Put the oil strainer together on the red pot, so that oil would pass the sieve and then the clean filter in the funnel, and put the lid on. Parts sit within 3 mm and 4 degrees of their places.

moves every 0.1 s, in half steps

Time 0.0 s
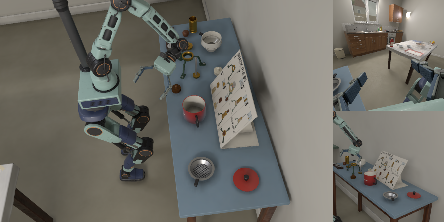C554 R446796501441529424420468550138e426714565

hold
B500498500
B501493500
B502487500
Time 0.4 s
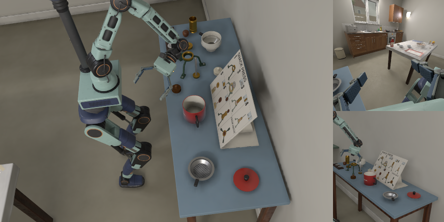C554 R446796499441529424420468550138e427714564

B503480500
B503475500
B504471500
B505468500
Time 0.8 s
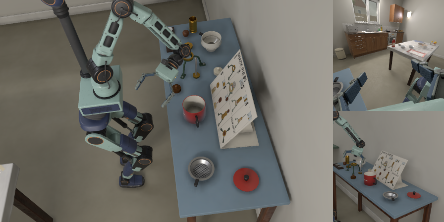C554 R449796488441529424420468550138e429714554

B505466500
B504466500
B504468500
B504471500
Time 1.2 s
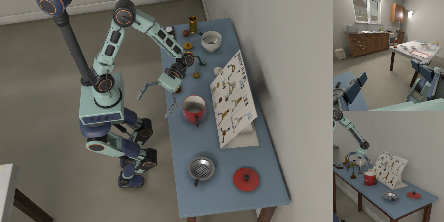C554 R452796473441529424420468550138e433714539

B504475500
B503479500
B502485500
B501492500
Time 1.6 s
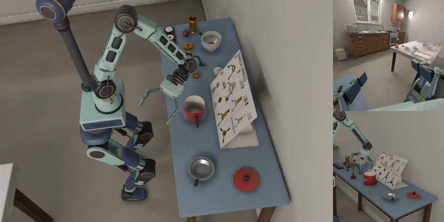C554 R454796465441529424420468550138e435714530

hold
hold
hold
hold
hold
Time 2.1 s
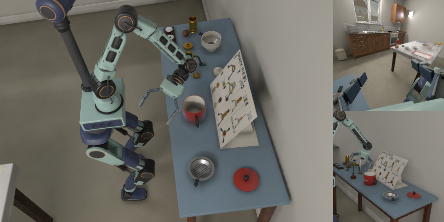C554 R454796465441529424420468550138e435714529

R508502518502496501500
R516506539506490502500
R527510565507482503500
R534514585512476503500
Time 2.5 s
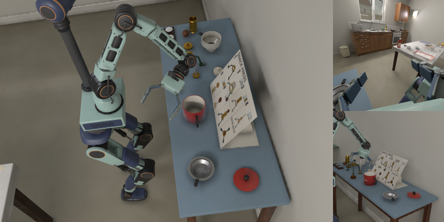C554 R458797473447531421417465543138e434714532

R538516598516472504500
R539516599515470506500
R539516599515470506500
R540514597517468505500
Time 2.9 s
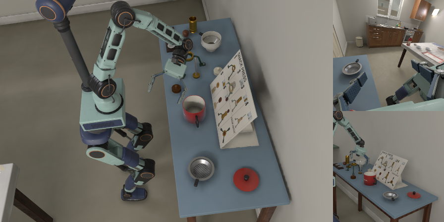C554 R466801495464538415411458519138e430714538

R539514594517468505500
R536514591516468504500
R537516589516468504500
R536514586517468505500
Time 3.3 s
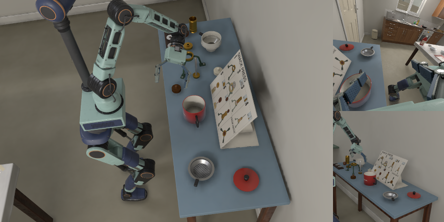C554 R474804515484548413411455491138e427714542

R536514586517466505500
R534514585517466505500e486502518
R534514585517466505500
R533512583516468504500
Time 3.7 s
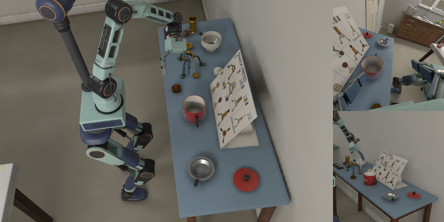C554 R482807534504558419419454463138e425715546

R535514584517468505500
R533514583517468505500
R532512580517466505500
R534512581517466505500
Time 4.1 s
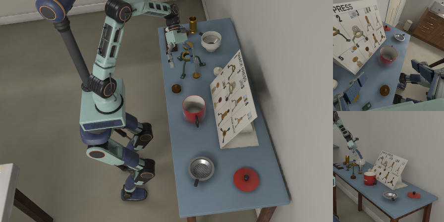C554 R490810553520568430434457439138e425716547

R533512583517466505500
R532514585516466504500
R532514585516466504500
R534514585517466505500
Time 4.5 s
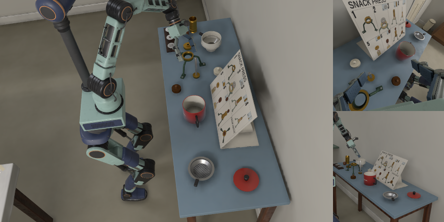C554 R497813571533577446454463419138e426717549

R535512584517468505500
R535512588517466505500
R534514590518466503500
R534512590518466503500
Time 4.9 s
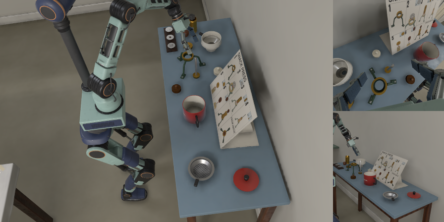C554 R505816591541584465477472407138e429720551

R535514593517466505500
R537516593517468505500
R539522594517468505500
R540526597519466506500
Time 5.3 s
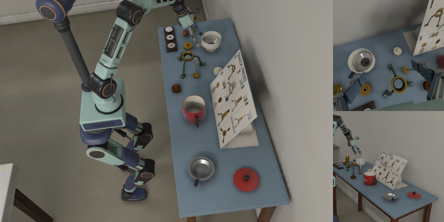C554 R513819611543589486503484401138e436726553

R544534594517468505500
R546542588518470503500
R542550571516474502500
R538552550512478503500
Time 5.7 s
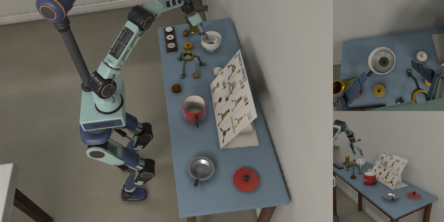C554 R522828630541591506525496403138e446737557

R528546531508486501500
R517534516506492500500
R507516505
R503506499
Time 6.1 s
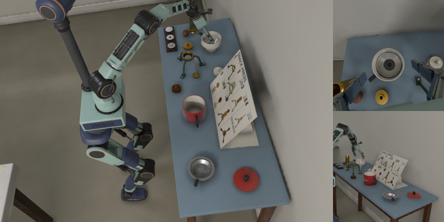C554 R526835635539591513532500405138e451743558

hold
hold
R504510502
R508522506
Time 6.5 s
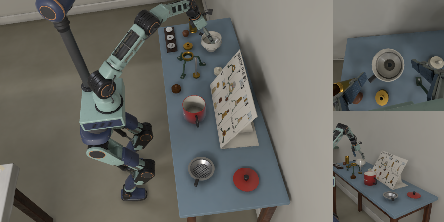C554 R527836635539591513532500405138e451744558

R512536507
R516542509
R517538507
R513530505
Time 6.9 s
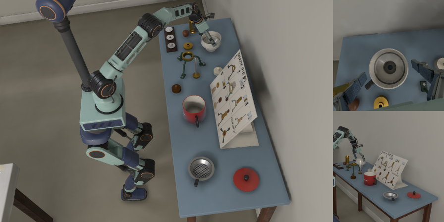C554 R530844637539591513532500405138e454751560

R510524502
R507516503
R504508502
hold
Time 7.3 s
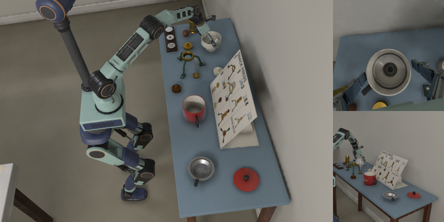C554 R531848637539591513532500405138e455754562

R500500500500500500473
hold
hold
hold
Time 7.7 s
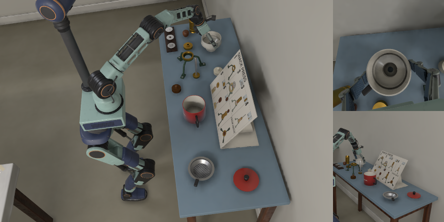C554 R531848637539591513532500405119e455754562

hold
hold
hold
hold
R500482500
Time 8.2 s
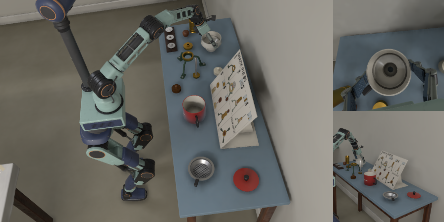C554 R531848637539591513532500405119e455754562

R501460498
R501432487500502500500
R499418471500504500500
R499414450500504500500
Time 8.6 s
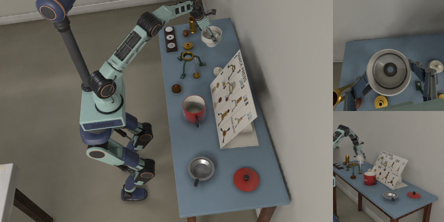C554 R531833633540591513530500405119e453747558

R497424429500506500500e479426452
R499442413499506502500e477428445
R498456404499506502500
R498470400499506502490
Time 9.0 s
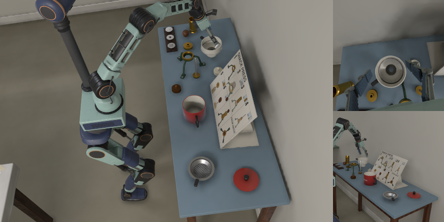C554 R531821613540591511526500404111e448730545

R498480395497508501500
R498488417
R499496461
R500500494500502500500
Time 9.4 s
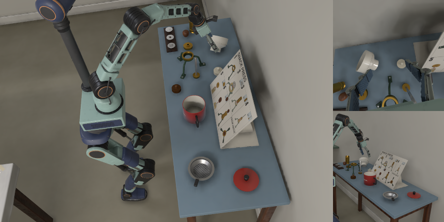C554 R531819599540591510523500403108e444722536

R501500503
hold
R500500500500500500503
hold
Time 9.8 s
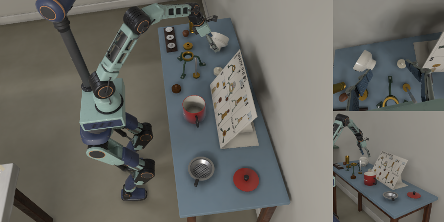C554 R531819600541591510523500403111e444722536

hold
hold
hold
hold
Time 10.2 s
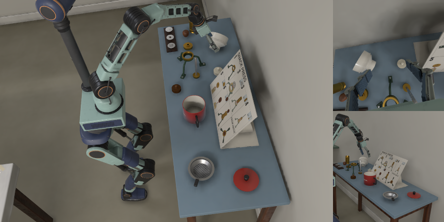C554 R531819600541591510523500403111e444722536

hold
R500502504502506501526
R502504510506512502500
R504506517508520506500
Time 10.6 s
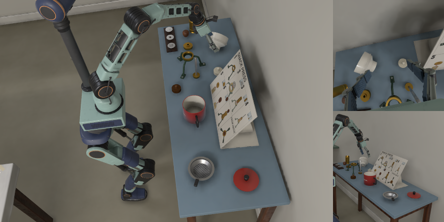C554 R531820601540591510516503401122e445723537

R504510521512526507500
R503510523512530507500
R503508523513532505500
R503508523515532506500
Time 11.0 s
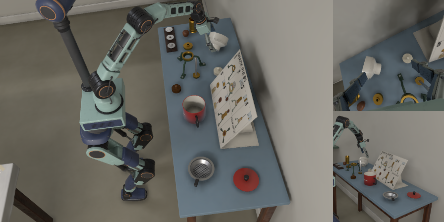C554 R532822606538592510493513401137e447726541

R502508520514532508500
R505510519514532508500
R504508521515532506500
R503508519514532508500
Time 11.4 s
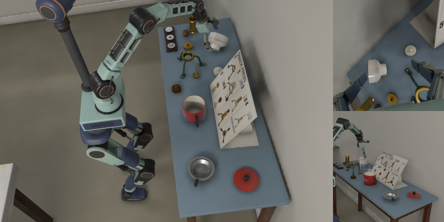C554 R532823611535593511467523408137e448730545

R503506519512532507500
R505508519513532505500
R502508520515532506500
R504506517514532508500
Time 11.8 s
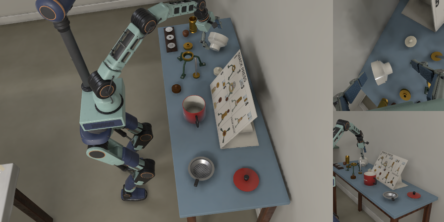C554 R533825615532594512444529422137e450734548

R504508517514532508500
R502508520515532506500
R503506519515530506500
R504506517514530508500
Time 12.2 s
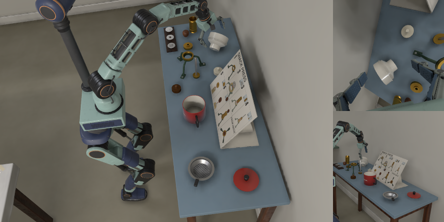C554 R534827619530594514426533442137e451737551

R506508518512532507500
R503508519513532505500
R501508518515532506500
R504504517515532506500
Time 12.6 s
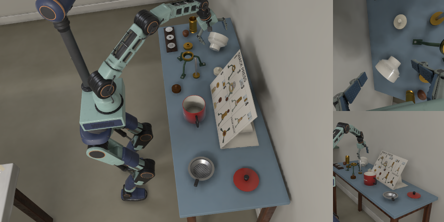C554 R535828623529594517412534466137e451740554

R503506519514532508500
R503508519514530508500
R503508519514532508500
R503508519513532505500
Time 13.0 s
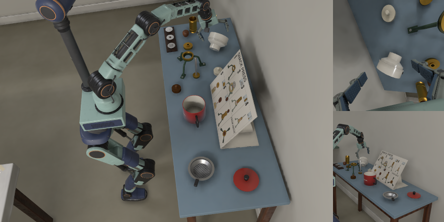C554 R535830627528594519405530492137e452743556

R503510519513532505500
R506508518515532506500
R505510519514530508500
R504512521514530508500
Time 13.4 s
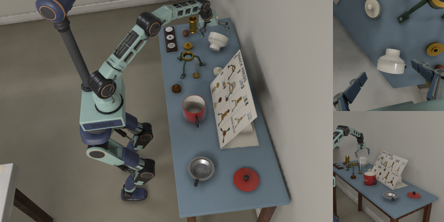C554 R536832631528593522405524519137e453747559

R506512522515532506500
R505512519515532506500
R505514519514532508500
R506514518512528507500
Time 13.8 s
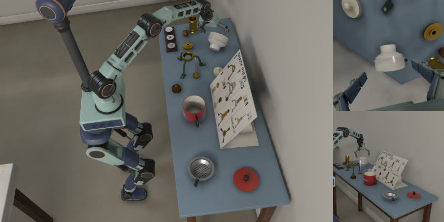C554 R537835636529592525412516544137e453751561

R507516516511524505500
R506514511507516503500
R505514509504510502500
hold
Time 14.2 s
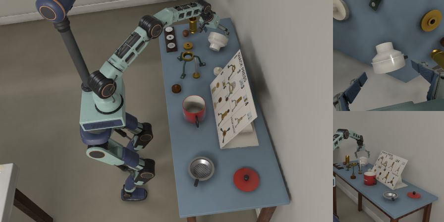C554 R539838638530592526417512554137e454755563

hold
hold
hold
R503512503
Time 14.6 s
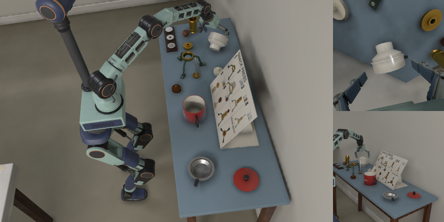C554 R539838638530592526417512554137e454755563

R508524508
R510536513
R512538514
R512536512
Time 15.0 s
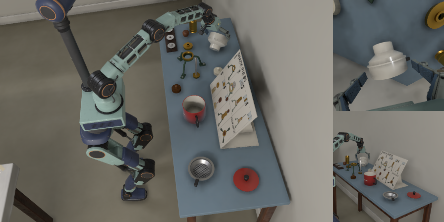C554 R541846641530592526417512554137e456763565

R511532509
R508524508
R507516505
R503508503
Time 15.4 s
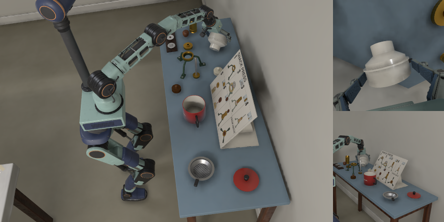C554 R543851642530592526417512554137e457770567

hold
R500500500
R500500500500500500473
hold
hold
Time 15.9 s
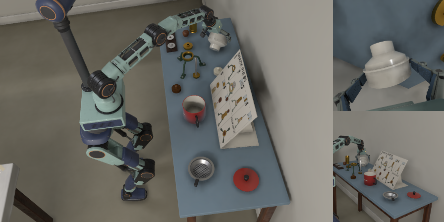C554 R543851642530592526417512554130e457771567

hold
hold
hold
hold
hold
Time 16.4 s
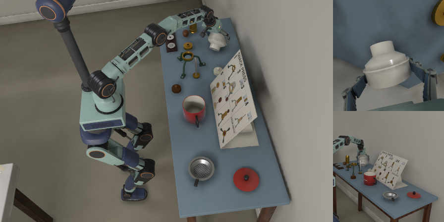C554 R543851642530592526417512554118e457771567

R500482500
R501458498
R500426494503500497500
R499406487506500496500
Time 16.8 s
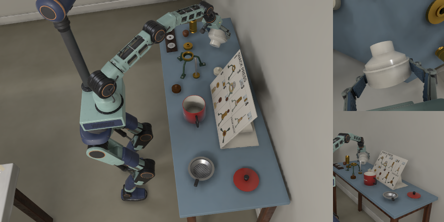C554 R543840642531591528417512554118e456765565

R497398471509502495500
R496408453511502494500
R493422434515502491500
R489436416515504491500
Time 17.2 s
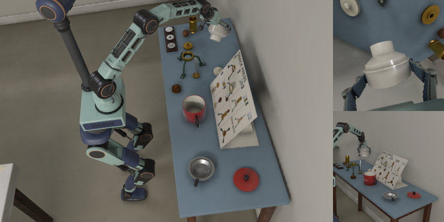C554 R542821630538585536419512557118e451739554

R488454404514504493500
R489468396515502491500
R489480396515502491500
R489488396515504491500
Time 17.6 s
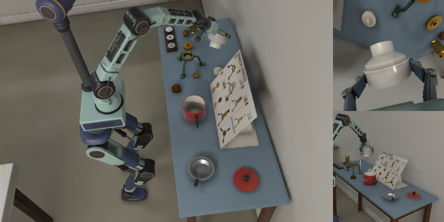C554 R539814607546577545421511561118e444721534

R488492404515504491500
R487494417514502493500
R487494421513502495500
R486494425512502492500
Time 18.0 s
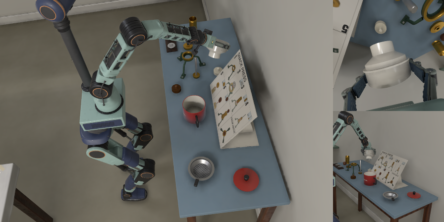C554 R537813589552568551424510564118e443716511

R484492429512502492500
R482492428514502493500
R479492420516502492500
R475490418516502492500e489544353
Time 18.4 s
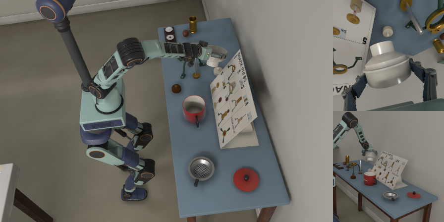C554 R532812572557559557425509566118e442719485

R471488412517502490500e477558346
R464488403518502488500e459570342
R460488403521502487500e443580349
R457490404521504487500e426590359
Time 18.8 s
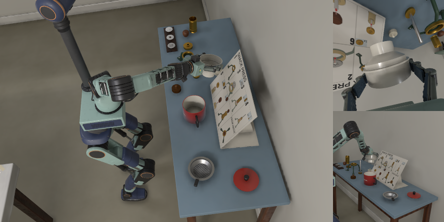C554 R524809552563545563428506569118e433732451

R452490407518504488500
R448492407517502490500
R448496407517502490500
R448502407517502490500
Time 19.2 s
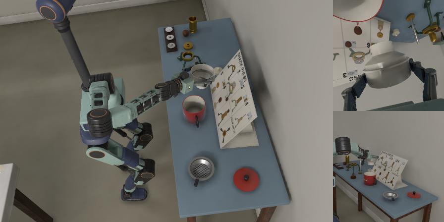C554 R512808531569531566430504571118e410753427

R449512410516502492500
R449524414515502491500
R460540429512502492500
R470554447510502496500
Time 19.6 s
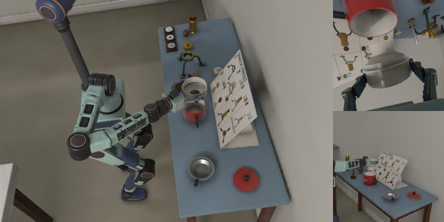C554 R502813513572519567431502573118e382781418

R483552473507500499500
R491540490504500500500
R497522497
R500508500
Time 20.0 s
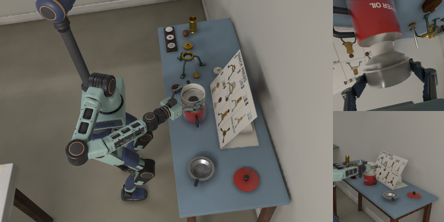C554 R501820511572516567432500573118e375795419

hold
hold
R499514502
R501530503
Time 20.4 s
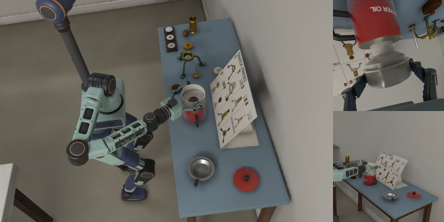C554 R501823511572516567432500573118e376795419

R501540503
R501546503
R499540502
R500530500
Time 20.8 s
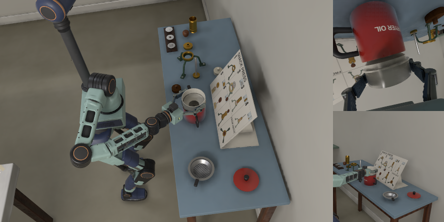C554 R501832512572516568432500573118e376804420

R500522500
R500518500
R500514500
R500512500
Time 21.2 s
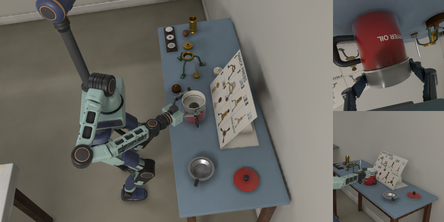C554 R501836512572516568432500573118e376807420

R500508500
hold
hold
R500500500500500500500
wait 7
R500500500500500500519
hold
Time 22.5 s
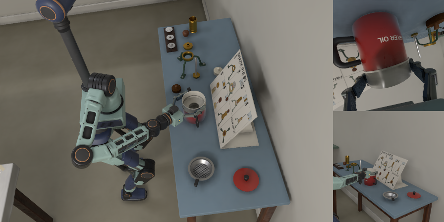C554 R501836512572516568432499573118e376808420

hold
hold
hold
hold
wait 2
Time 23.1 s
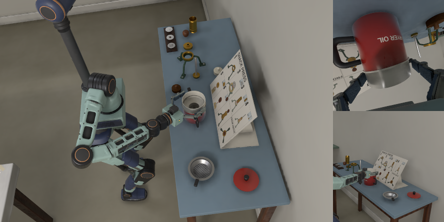C554 R501836512572516568432499573138e376808420

R500484500
R500464500498498499500
R500448504492494494500
R502442510488488488500
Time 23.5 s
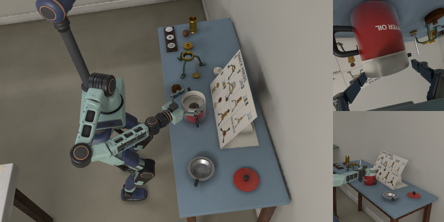C554 R501829512571517568430503572138e377801419

R506446518485482483500
R511452522482478480500
R511462526481478479500
R511468531481478479460
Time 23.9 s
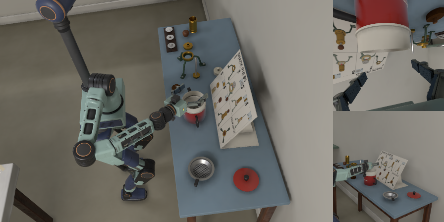C554 R503818517562518577422522558138e384796418

R515474532482478482460
R516478535480478481460
R515482537481478479460
R513484536481478479460
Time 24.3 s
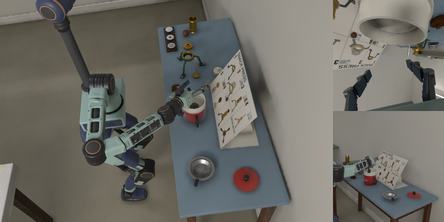C554 R506813524551522583418542539107e397793417

R514488534480478481460
R514490534480478481460
R515492537481478479463
R516494535481478479500
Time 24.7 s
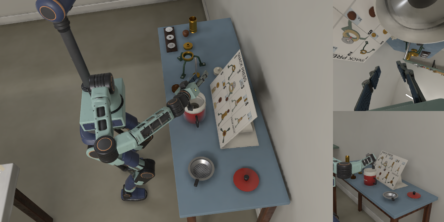C554 R509811532539528588421559517049e410790419

R514494534480478481500
R514496534480478481500
R514496534481478479500
R514498534481478479500
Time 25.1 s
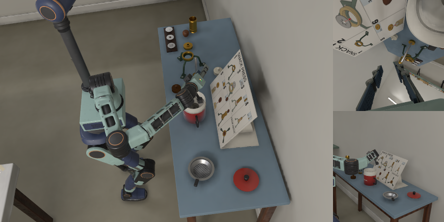C554 R512810539528537589430571493042e423787423

R514498534480478481500
R514500534480480481500
R515502532480480481500
R513502531480478481500
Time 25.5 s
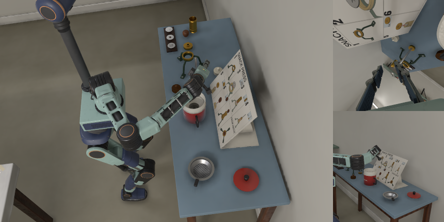C554 R515810547520547586444578471042e435782429

R512502533480478481500
R512502533481478479500
R515504532479478478500
R516506530478478480500
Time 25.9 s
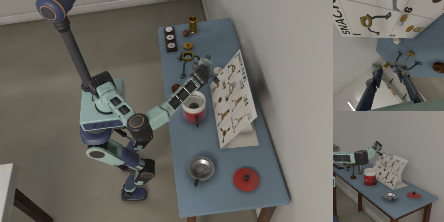C554 R519811554513557581464579450042e446776436

R513508531480478481500
R515510532481478479500
R515510532481480479500
R514512529480480481500
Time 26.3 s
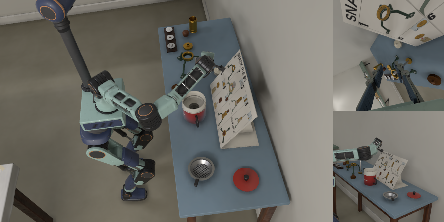C554 R522813561509568573485574434042e455771446

R514514529478478480500
R516516530479478478500
R514518529481478479500
R513520527480478481500
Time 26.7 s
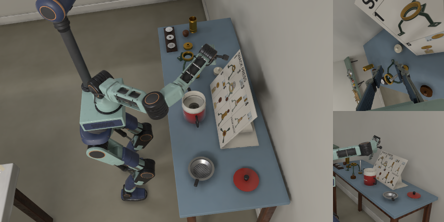C554 R525816567508577563509562422042e462767456

R513522525480478481500
R513524527481478479500
R513526525481480479500
R514530523479478478500
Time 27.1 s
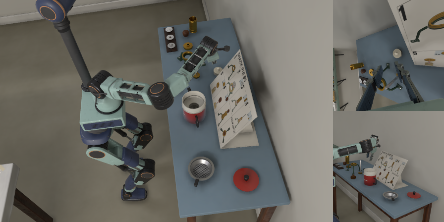C554 R528821573511585552531547417042e467763466

R512532522478478480500
R511534522480478481500
R510538517481478479500
R511542515481478479500e513498536
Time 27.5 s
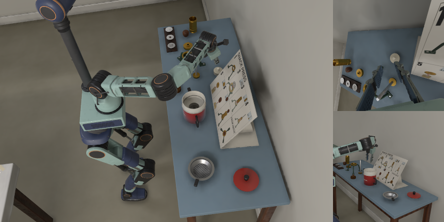C554 R531829577516590541551528419042e471761475

R508544516481478479500e513500536
R509544515480478481500e513502536
R509540510482480482500e511502531
R506538507485484485500
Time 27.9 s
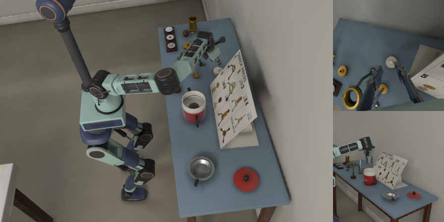C554 R533838580523592530567507426041e474762483

R502534505489490489500
R502526505494494493500
R502512501
R501504498
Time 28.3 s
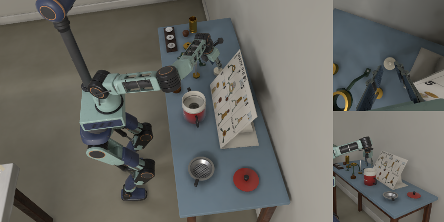C554 R534844581527593527571499430042e475762486

R500500500500500500500
hold
R500502500
R504516502
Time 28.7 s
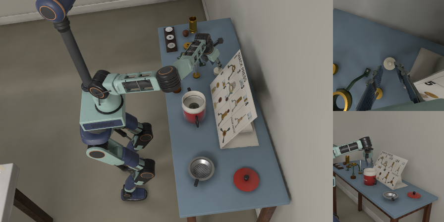C554 R534844581527593526571499430042e475762486

R509530504
R512540507
R511540509e511530511
R510532508
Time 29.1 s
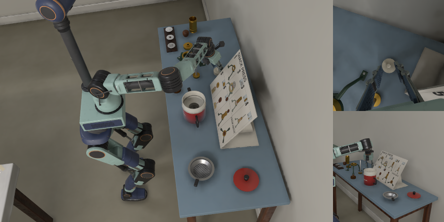C554 R536852583527593526571499430042e477767488

R506522507
R503510503
hold
hold
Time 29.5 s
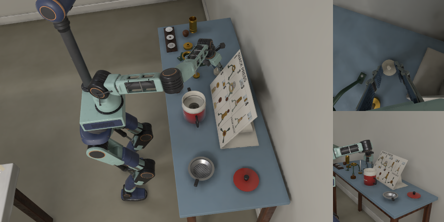C554 R537855584527593527571499430042e478769489

R501500498500500500466
hold
R500500500
hold
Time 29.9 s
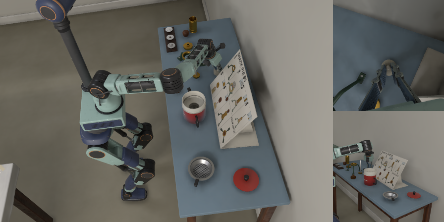C554 R537855583527593527571499430013e478769489

hold
hold
hold
hold
R500482500500500500504
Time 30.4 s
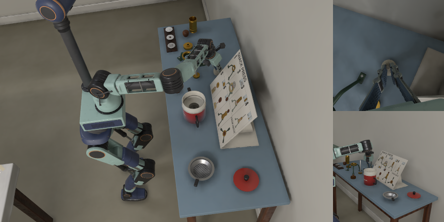C554 R537855583527593527571499430012e478769489

R499460497500502500500
R496434490500508500500
R492416484500514500500e480450485
R483412467500516500500e474446474
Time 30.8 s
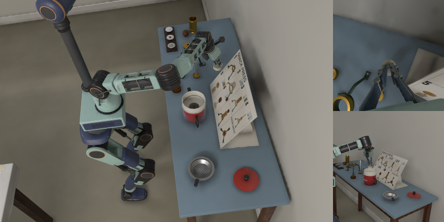C554 R535839581529592525566499425012e475761487

R477416451499520502500e466440462
R467426439499522502500e458440455
R462438430499524502500e450442447
R459448420499524502500e445444445
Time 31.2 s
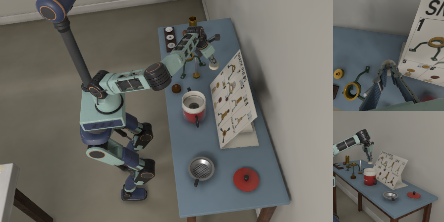C554 R528824566533592519552499414012e465748477

R456458417499524502500e440450445
R455468416499526502500e436454445
R455474416499526502500e434458449
R455476414499526502500e431462452
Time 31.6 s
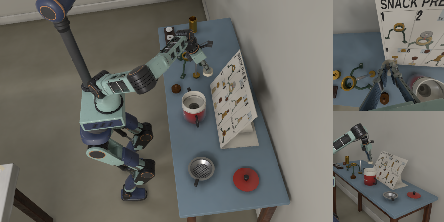C554 R518817548536592512534499406012e451737465

R454480412499526502500e427466452
R453482409499526502500e424472453
R455482410499524502500e421478455
R454488407499524502500e420484454
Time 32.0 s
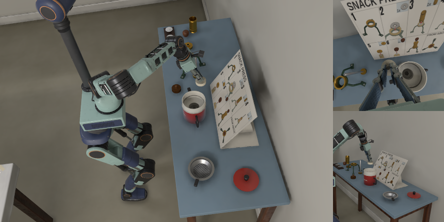C554 R507812528538592505516499401012e434730454

R453496409499522502500
R460510423499518502500
R468524437499514502500
R481532462499510502500
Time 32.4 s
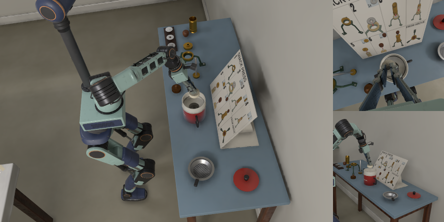C554 R499816512538593501503499400012e419730446

R492530484
R500516496500502500500
R500504500
hold
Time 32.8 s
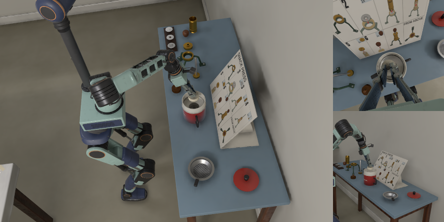C554 R499819511538593500501499400012e418730446

hold
R502514496
R501530492
R500550496
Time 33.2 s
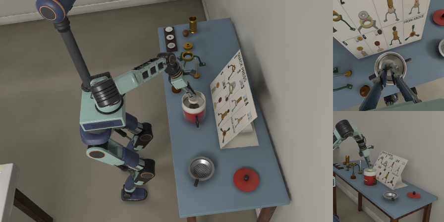C554 R499823510538593500501499400012e419731445

R498562499e527516498
R500558500
R500546500
R497534501
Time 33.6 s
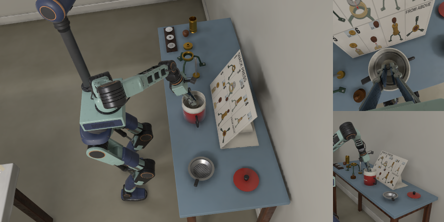C554 R499835510538593500501499400012e424734445

R497524501
R500518500
R499520502
R499522502
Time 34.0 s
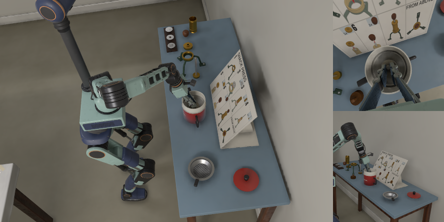C554 R499839510538592499501499400012e427734446

R499522502
R499522502
R498520504
R498514504
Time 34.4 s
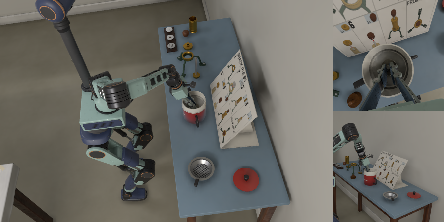C554 R499842510539592499501499400012e429735446

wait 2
R499504502
R499502502501500503510
R499500502501500503509
hold
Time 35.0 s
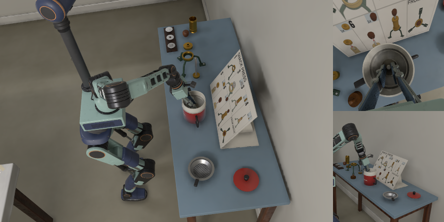C554 R499842510538593500501499400022e429735446

hold
hold
hold
R500482500e491498496
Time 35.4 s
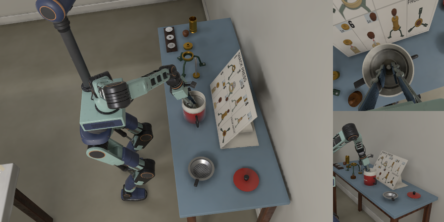C554 R499842510538593500501499400022e429736446

R500462500
R501438498
R502422494e456478497
R501428472500506500500e451488488
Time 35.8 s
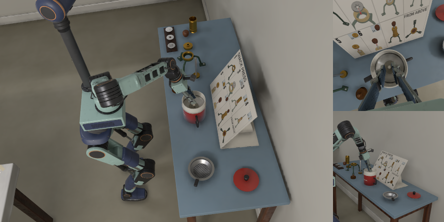C554 R499827509538593500501499400022e422732446

R501444446500512500540
R502470423500518500540
R503490404500526500540
R502506395500530500540
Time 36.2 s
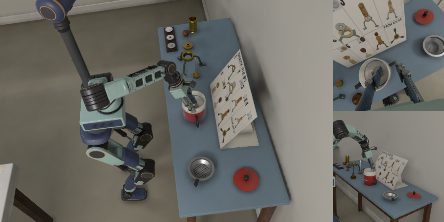C554 R499822491537593494485500401053e409731442

R500516394499530502540e463508485
R502522397497532501540e474510485
R502524397498534499540
R501526399498534499540
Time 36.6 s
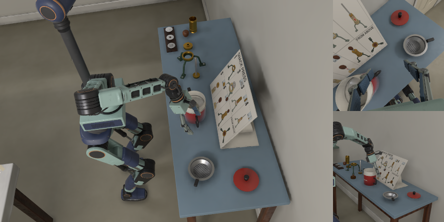C554 R499827468534593485461500408109e402733438

R499530398499534502536
R502534401499532502500e498514488
R506536403498532499500e504520484
R507544405498532499500e511524483
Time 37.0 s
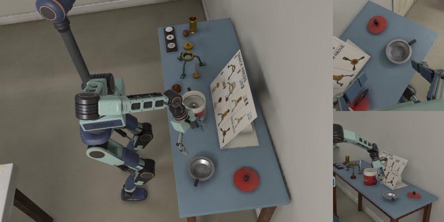C554 R500834446529593477439499420138e401737436

R508550412498528499500e518528483
R510554428498524499500e524532484
R513554447498518499500
R511544468498512499500
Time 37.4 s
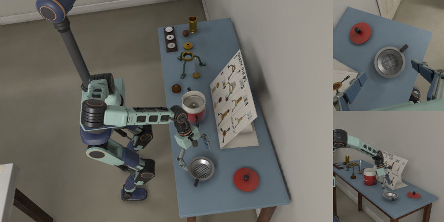C554 R502846431525593472427499432138e406744432

R509532482
R505514493500502500500
hold
hold
hold
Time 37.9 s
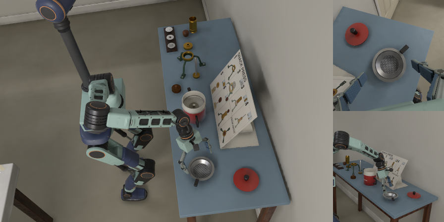C554 R502849430524593472426499433138e408746431

R504516495
R506534490
R510544487e516532487
R512542488e517534485
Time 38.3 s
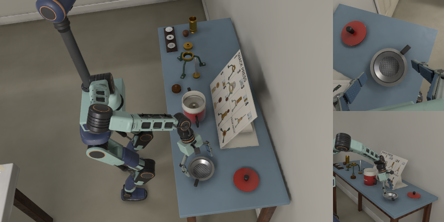C554 R504855428524593472426499433138e411750429

R509536489e515526491
R507524494e510516496
Re505508498
R500502500
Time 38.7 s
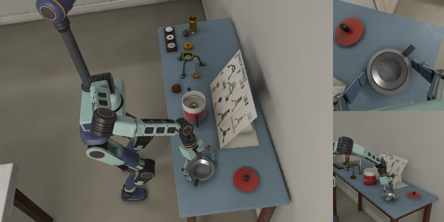C554 R505861426524593472426499433138e413754428

hold
hold
hold
R501500498500500500478
hold
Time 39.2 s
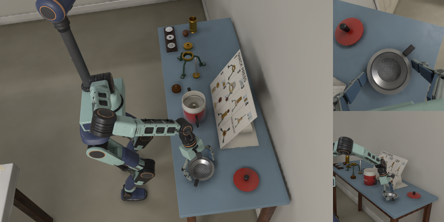C554 R505861426524593472426499433136e413754428

R500500500
hold
hold
hold
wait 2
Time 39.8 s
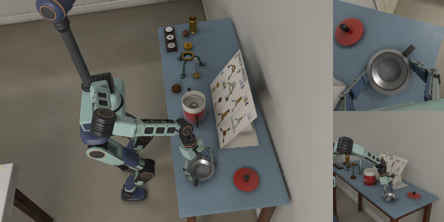C554 R505861426524593472426499433124e413754428

R500482500
R500462504
R499438517500494500500e482466512
R497424533500486500500e476460516
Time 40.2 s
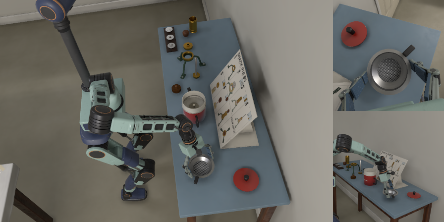C554 R505853428525593472427499432124e411749429

R495424554500482500500e478454521
R495430574500480500500e484456524
R495440585499480502500e491462522
R496448589499478502500e493468521
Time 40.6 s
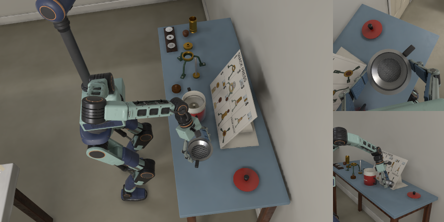C554 R504837443528593476438498422124e407740434

R496454594500476500500e496472520
R495458595502474501500e499476519
R495460595502474501500e504480517
R497462596502476501500e508482516
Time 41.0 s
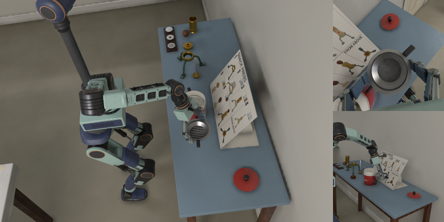C554 R503828464532593481454498411124e406734439

R496462598502476501500e512482518
R496462600500476500500e515484517
R494466597500476500500
R494472599502476501500
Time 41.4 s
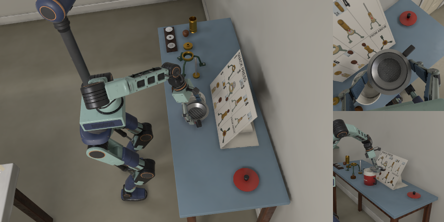C554 R502820485535593487471498404124e410730443

R493480601502478501500
R493492596500480500500
R494512582501482498500
R497530559503486499500e540506512
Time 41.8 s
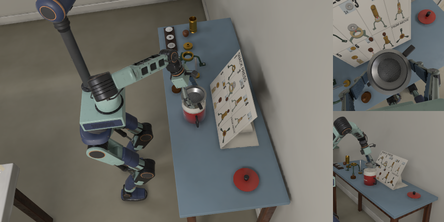C554 R501818506537593493486498401124e418726449

R497536533502492501500e532512502
R499530513502496501500e520510499
R498516504
hold
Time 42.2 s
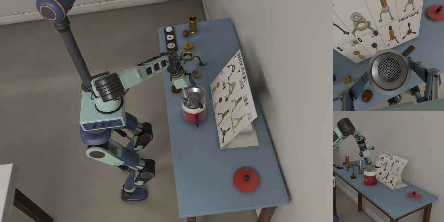C554 R501825511537593495490499400124e423728450

hold
hold
R502510496
R502522496
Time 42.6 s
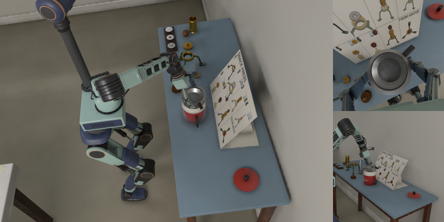C554 R501826510537593495490499401124e423728450

R499528497
R498526499
R498520499
R500516500
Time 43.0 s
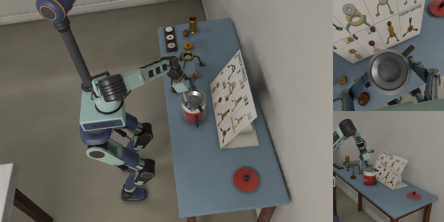C554 R501832510537593495490499401124e425729450

R500514500
R500514500
hold
hold
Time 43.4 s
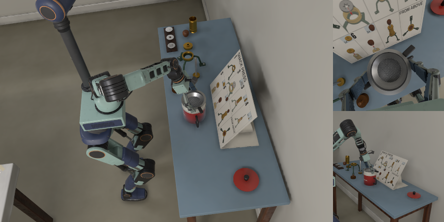C554 R501834510537593495490499401124e427730450

R500502500500500500513
hold
hold
hold
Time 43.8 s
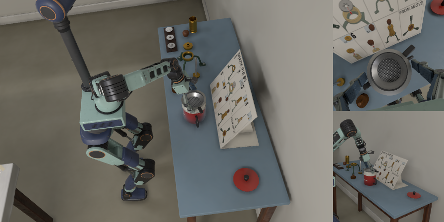C554 R501834510537593495490499401137e427730450

hold
hold
R500482500
R501462498
R505446487500502500500e471492492
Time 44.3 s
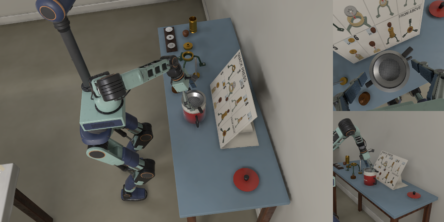C554 R501828510537593495490499401137e425729450

R515440474500504500500e469496487
R528446449500506500500e470502483
R539460427498508499460e474510479
R544480414499510497460e482518475
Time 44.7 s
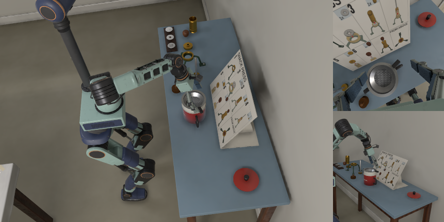C554 R507818497537593493485499401131e418729446

R546492411499510497460e490520476
R547500407498512499460e495520481
R547506407498512499460e501522483
R547510407499512497460e503524482
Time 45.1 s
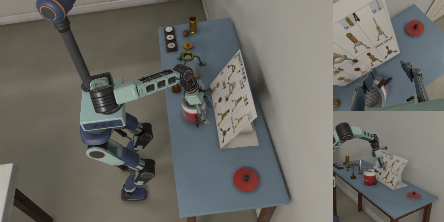C554 R517818477536593490477499403075e417735441

R546510411499512497472e507524483
R546510409497512497500e512524486
R546512409497512497500e514524486
R546514409499514497500e518528488
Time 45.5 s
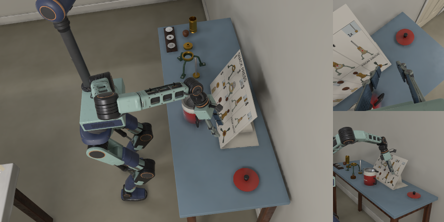C554 R527821456536592486468499405055e419740437

R546516409499514497500e522532488
R546518409497512497500e526534489
R547522413497512497500e529534493
R546528415499512497500e535540493
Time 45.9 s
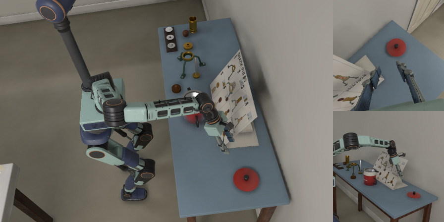C554 R538826437536592483459499409055e425748435

R547534418499510497500e539544495
R548546420497510497500e542548498
R546554430497510497500e543550500
R539556447496508498500e538548503
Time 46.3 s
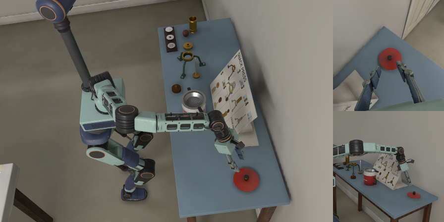C554 R547836420535592480452499412055e434759434

R531556463498508499500
R521544481
R513532490499502497500
R506514496
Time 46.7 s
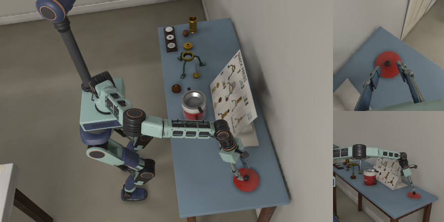C554 R551845416534591478450498414055e440767435

hold
hold
R499500502
R500504500
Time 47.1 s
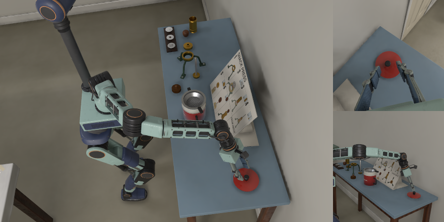C554 R551845416535591478450498414055e440767435

R507514499
R512528498
R514536497
R515536495
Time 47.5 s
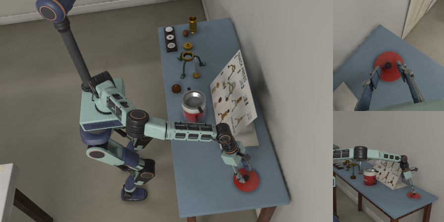C554 R554851415535591478450498414055e443770436

R511532494
R509522495e508520501
R503510497e501514498
R501502498
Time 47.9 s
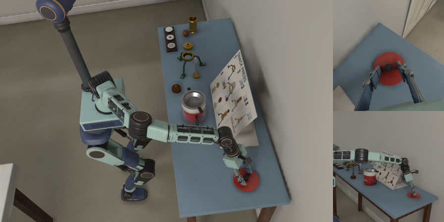C554 R556855414535591478450498414055e445775436

hold
R500500500500500500460
hold
hold
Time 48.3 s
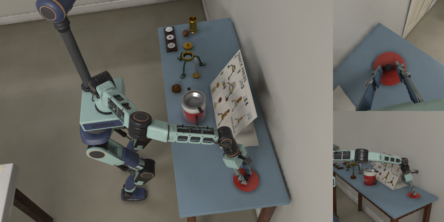C554 R555855414535591478450498414037e445775436

hold
hold
hold
hold
hold
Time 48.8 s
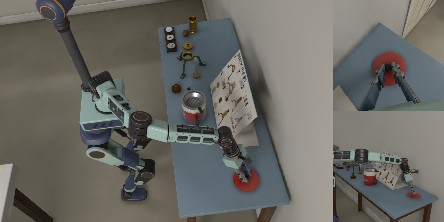C554 R555855414535591478450498414022e445775436

R500482500
R499462502
R494434504500496500500
R490414509500492500500
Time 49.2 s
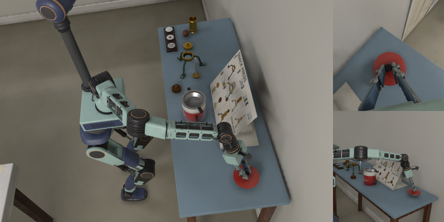C554 R555845415535591479451498413022e443770436

R478406521500490500500e470450494
R467410534500490500500e456446491
R454422544500490500500e448444489
R443434554499488502500
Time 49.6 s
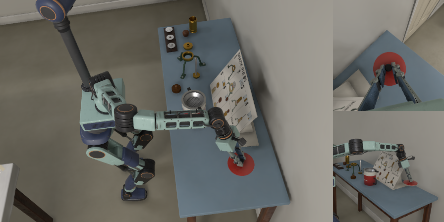C554 R546826423537591481458498409022e434758435

R437452563501486503500
R433466568502486501500
R430476571502486501500e433462494
R429482572502486501500e439468496
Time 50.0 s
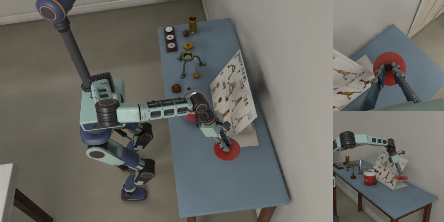C554 R531819438539591484468497405022e419746434

R434484577502486501500e445470501
R436482582501486503500e452468506
R441484584501486503500e460472507
R446484588504486502500
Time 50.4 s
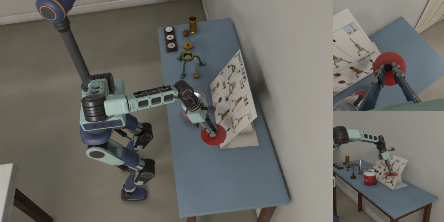C554 R518816456540591489478497402022e408739435

R451484592504486502500
R455484594502486501500
R460482596502486501500e491478516
R466482598502486501500e500482515
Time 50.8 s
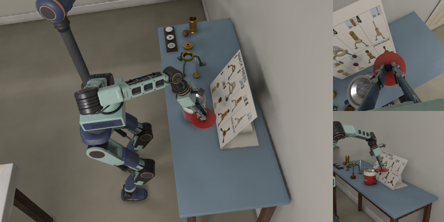C554 R508812476541591493488498401022e403733439

R470484600502486501500e509482519
R471486601502486501500e514478523
R471490601502488501500e522478526
R473498597500490500500e528480527
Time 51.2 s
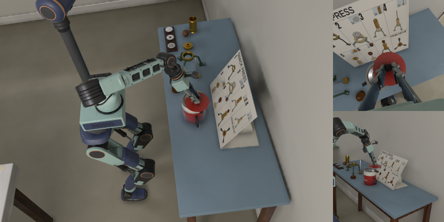C554 R502809498541591497498498400022e406728444

R476514585502490501500e531486526
R481526566502492501500
R489530537
R496528516502498501500
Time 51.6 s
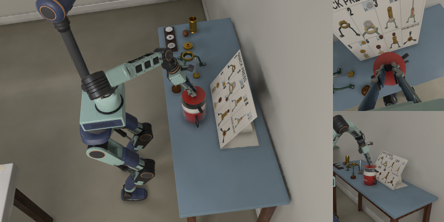C554 R499815510541591499502498400022e412724449

R498516504502498501500
hold
hold
hold
R501512498
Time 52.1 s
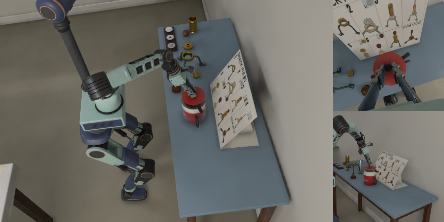C554 R499816510541591500503498400022e413725449

R499522497
R498522499
R498520499
R500518500
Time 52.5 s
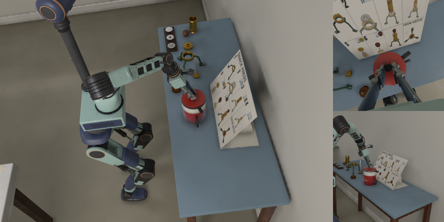C554 R499821510541591500503498400022e414725450

R500516500
hold
R498504499500500500490
hold
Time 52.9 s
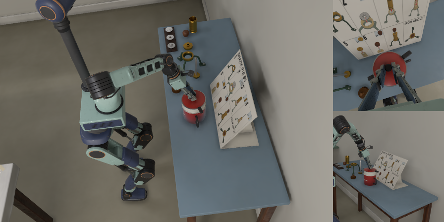C554 R499823510542591500503498400022e415725450

hold
hold
hold
R500500500500500500500
hold
hold
hold
R500500500500500500523
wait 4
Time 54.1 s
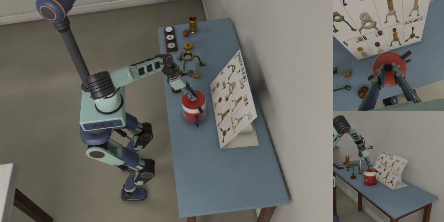C554 R499823510542591500503498400023e415725450

hold
hold
hold
R498496499
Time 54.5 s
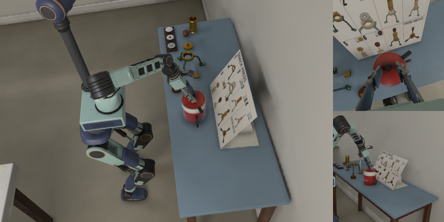C554 R499822510542591500503498400045e415725450

R491486501499500502500
R483468499
R475446498
R466428499
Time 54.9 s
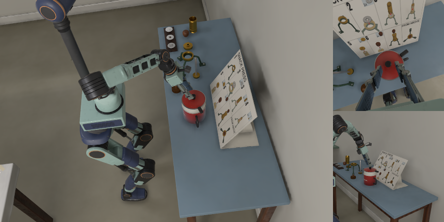C554 R494813510541591499503498400045e409724449

R463420500
R466422499500500500500
R470432499
R476446501
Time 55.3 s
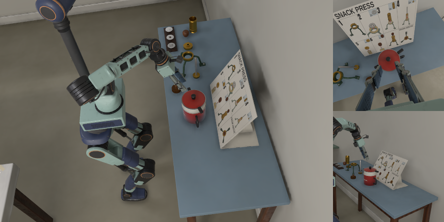C554 R487797510542591500503498400045e399725445

R484464502
R491478501
R496490498
hold
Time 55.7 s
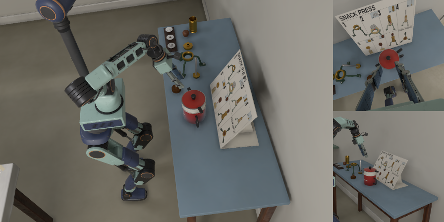C554 R485793510541591500503498400045e397726444

hold
hold
hold
hold
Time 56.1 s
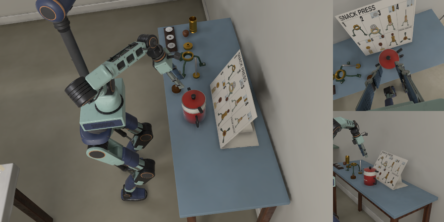C554 R485793510541591499503498400045e397726444

hold
hold
hold
hold
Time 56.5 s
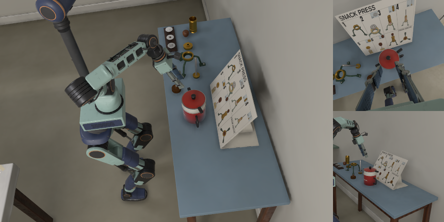C554 R485793510541591499503498400045e397726444

done
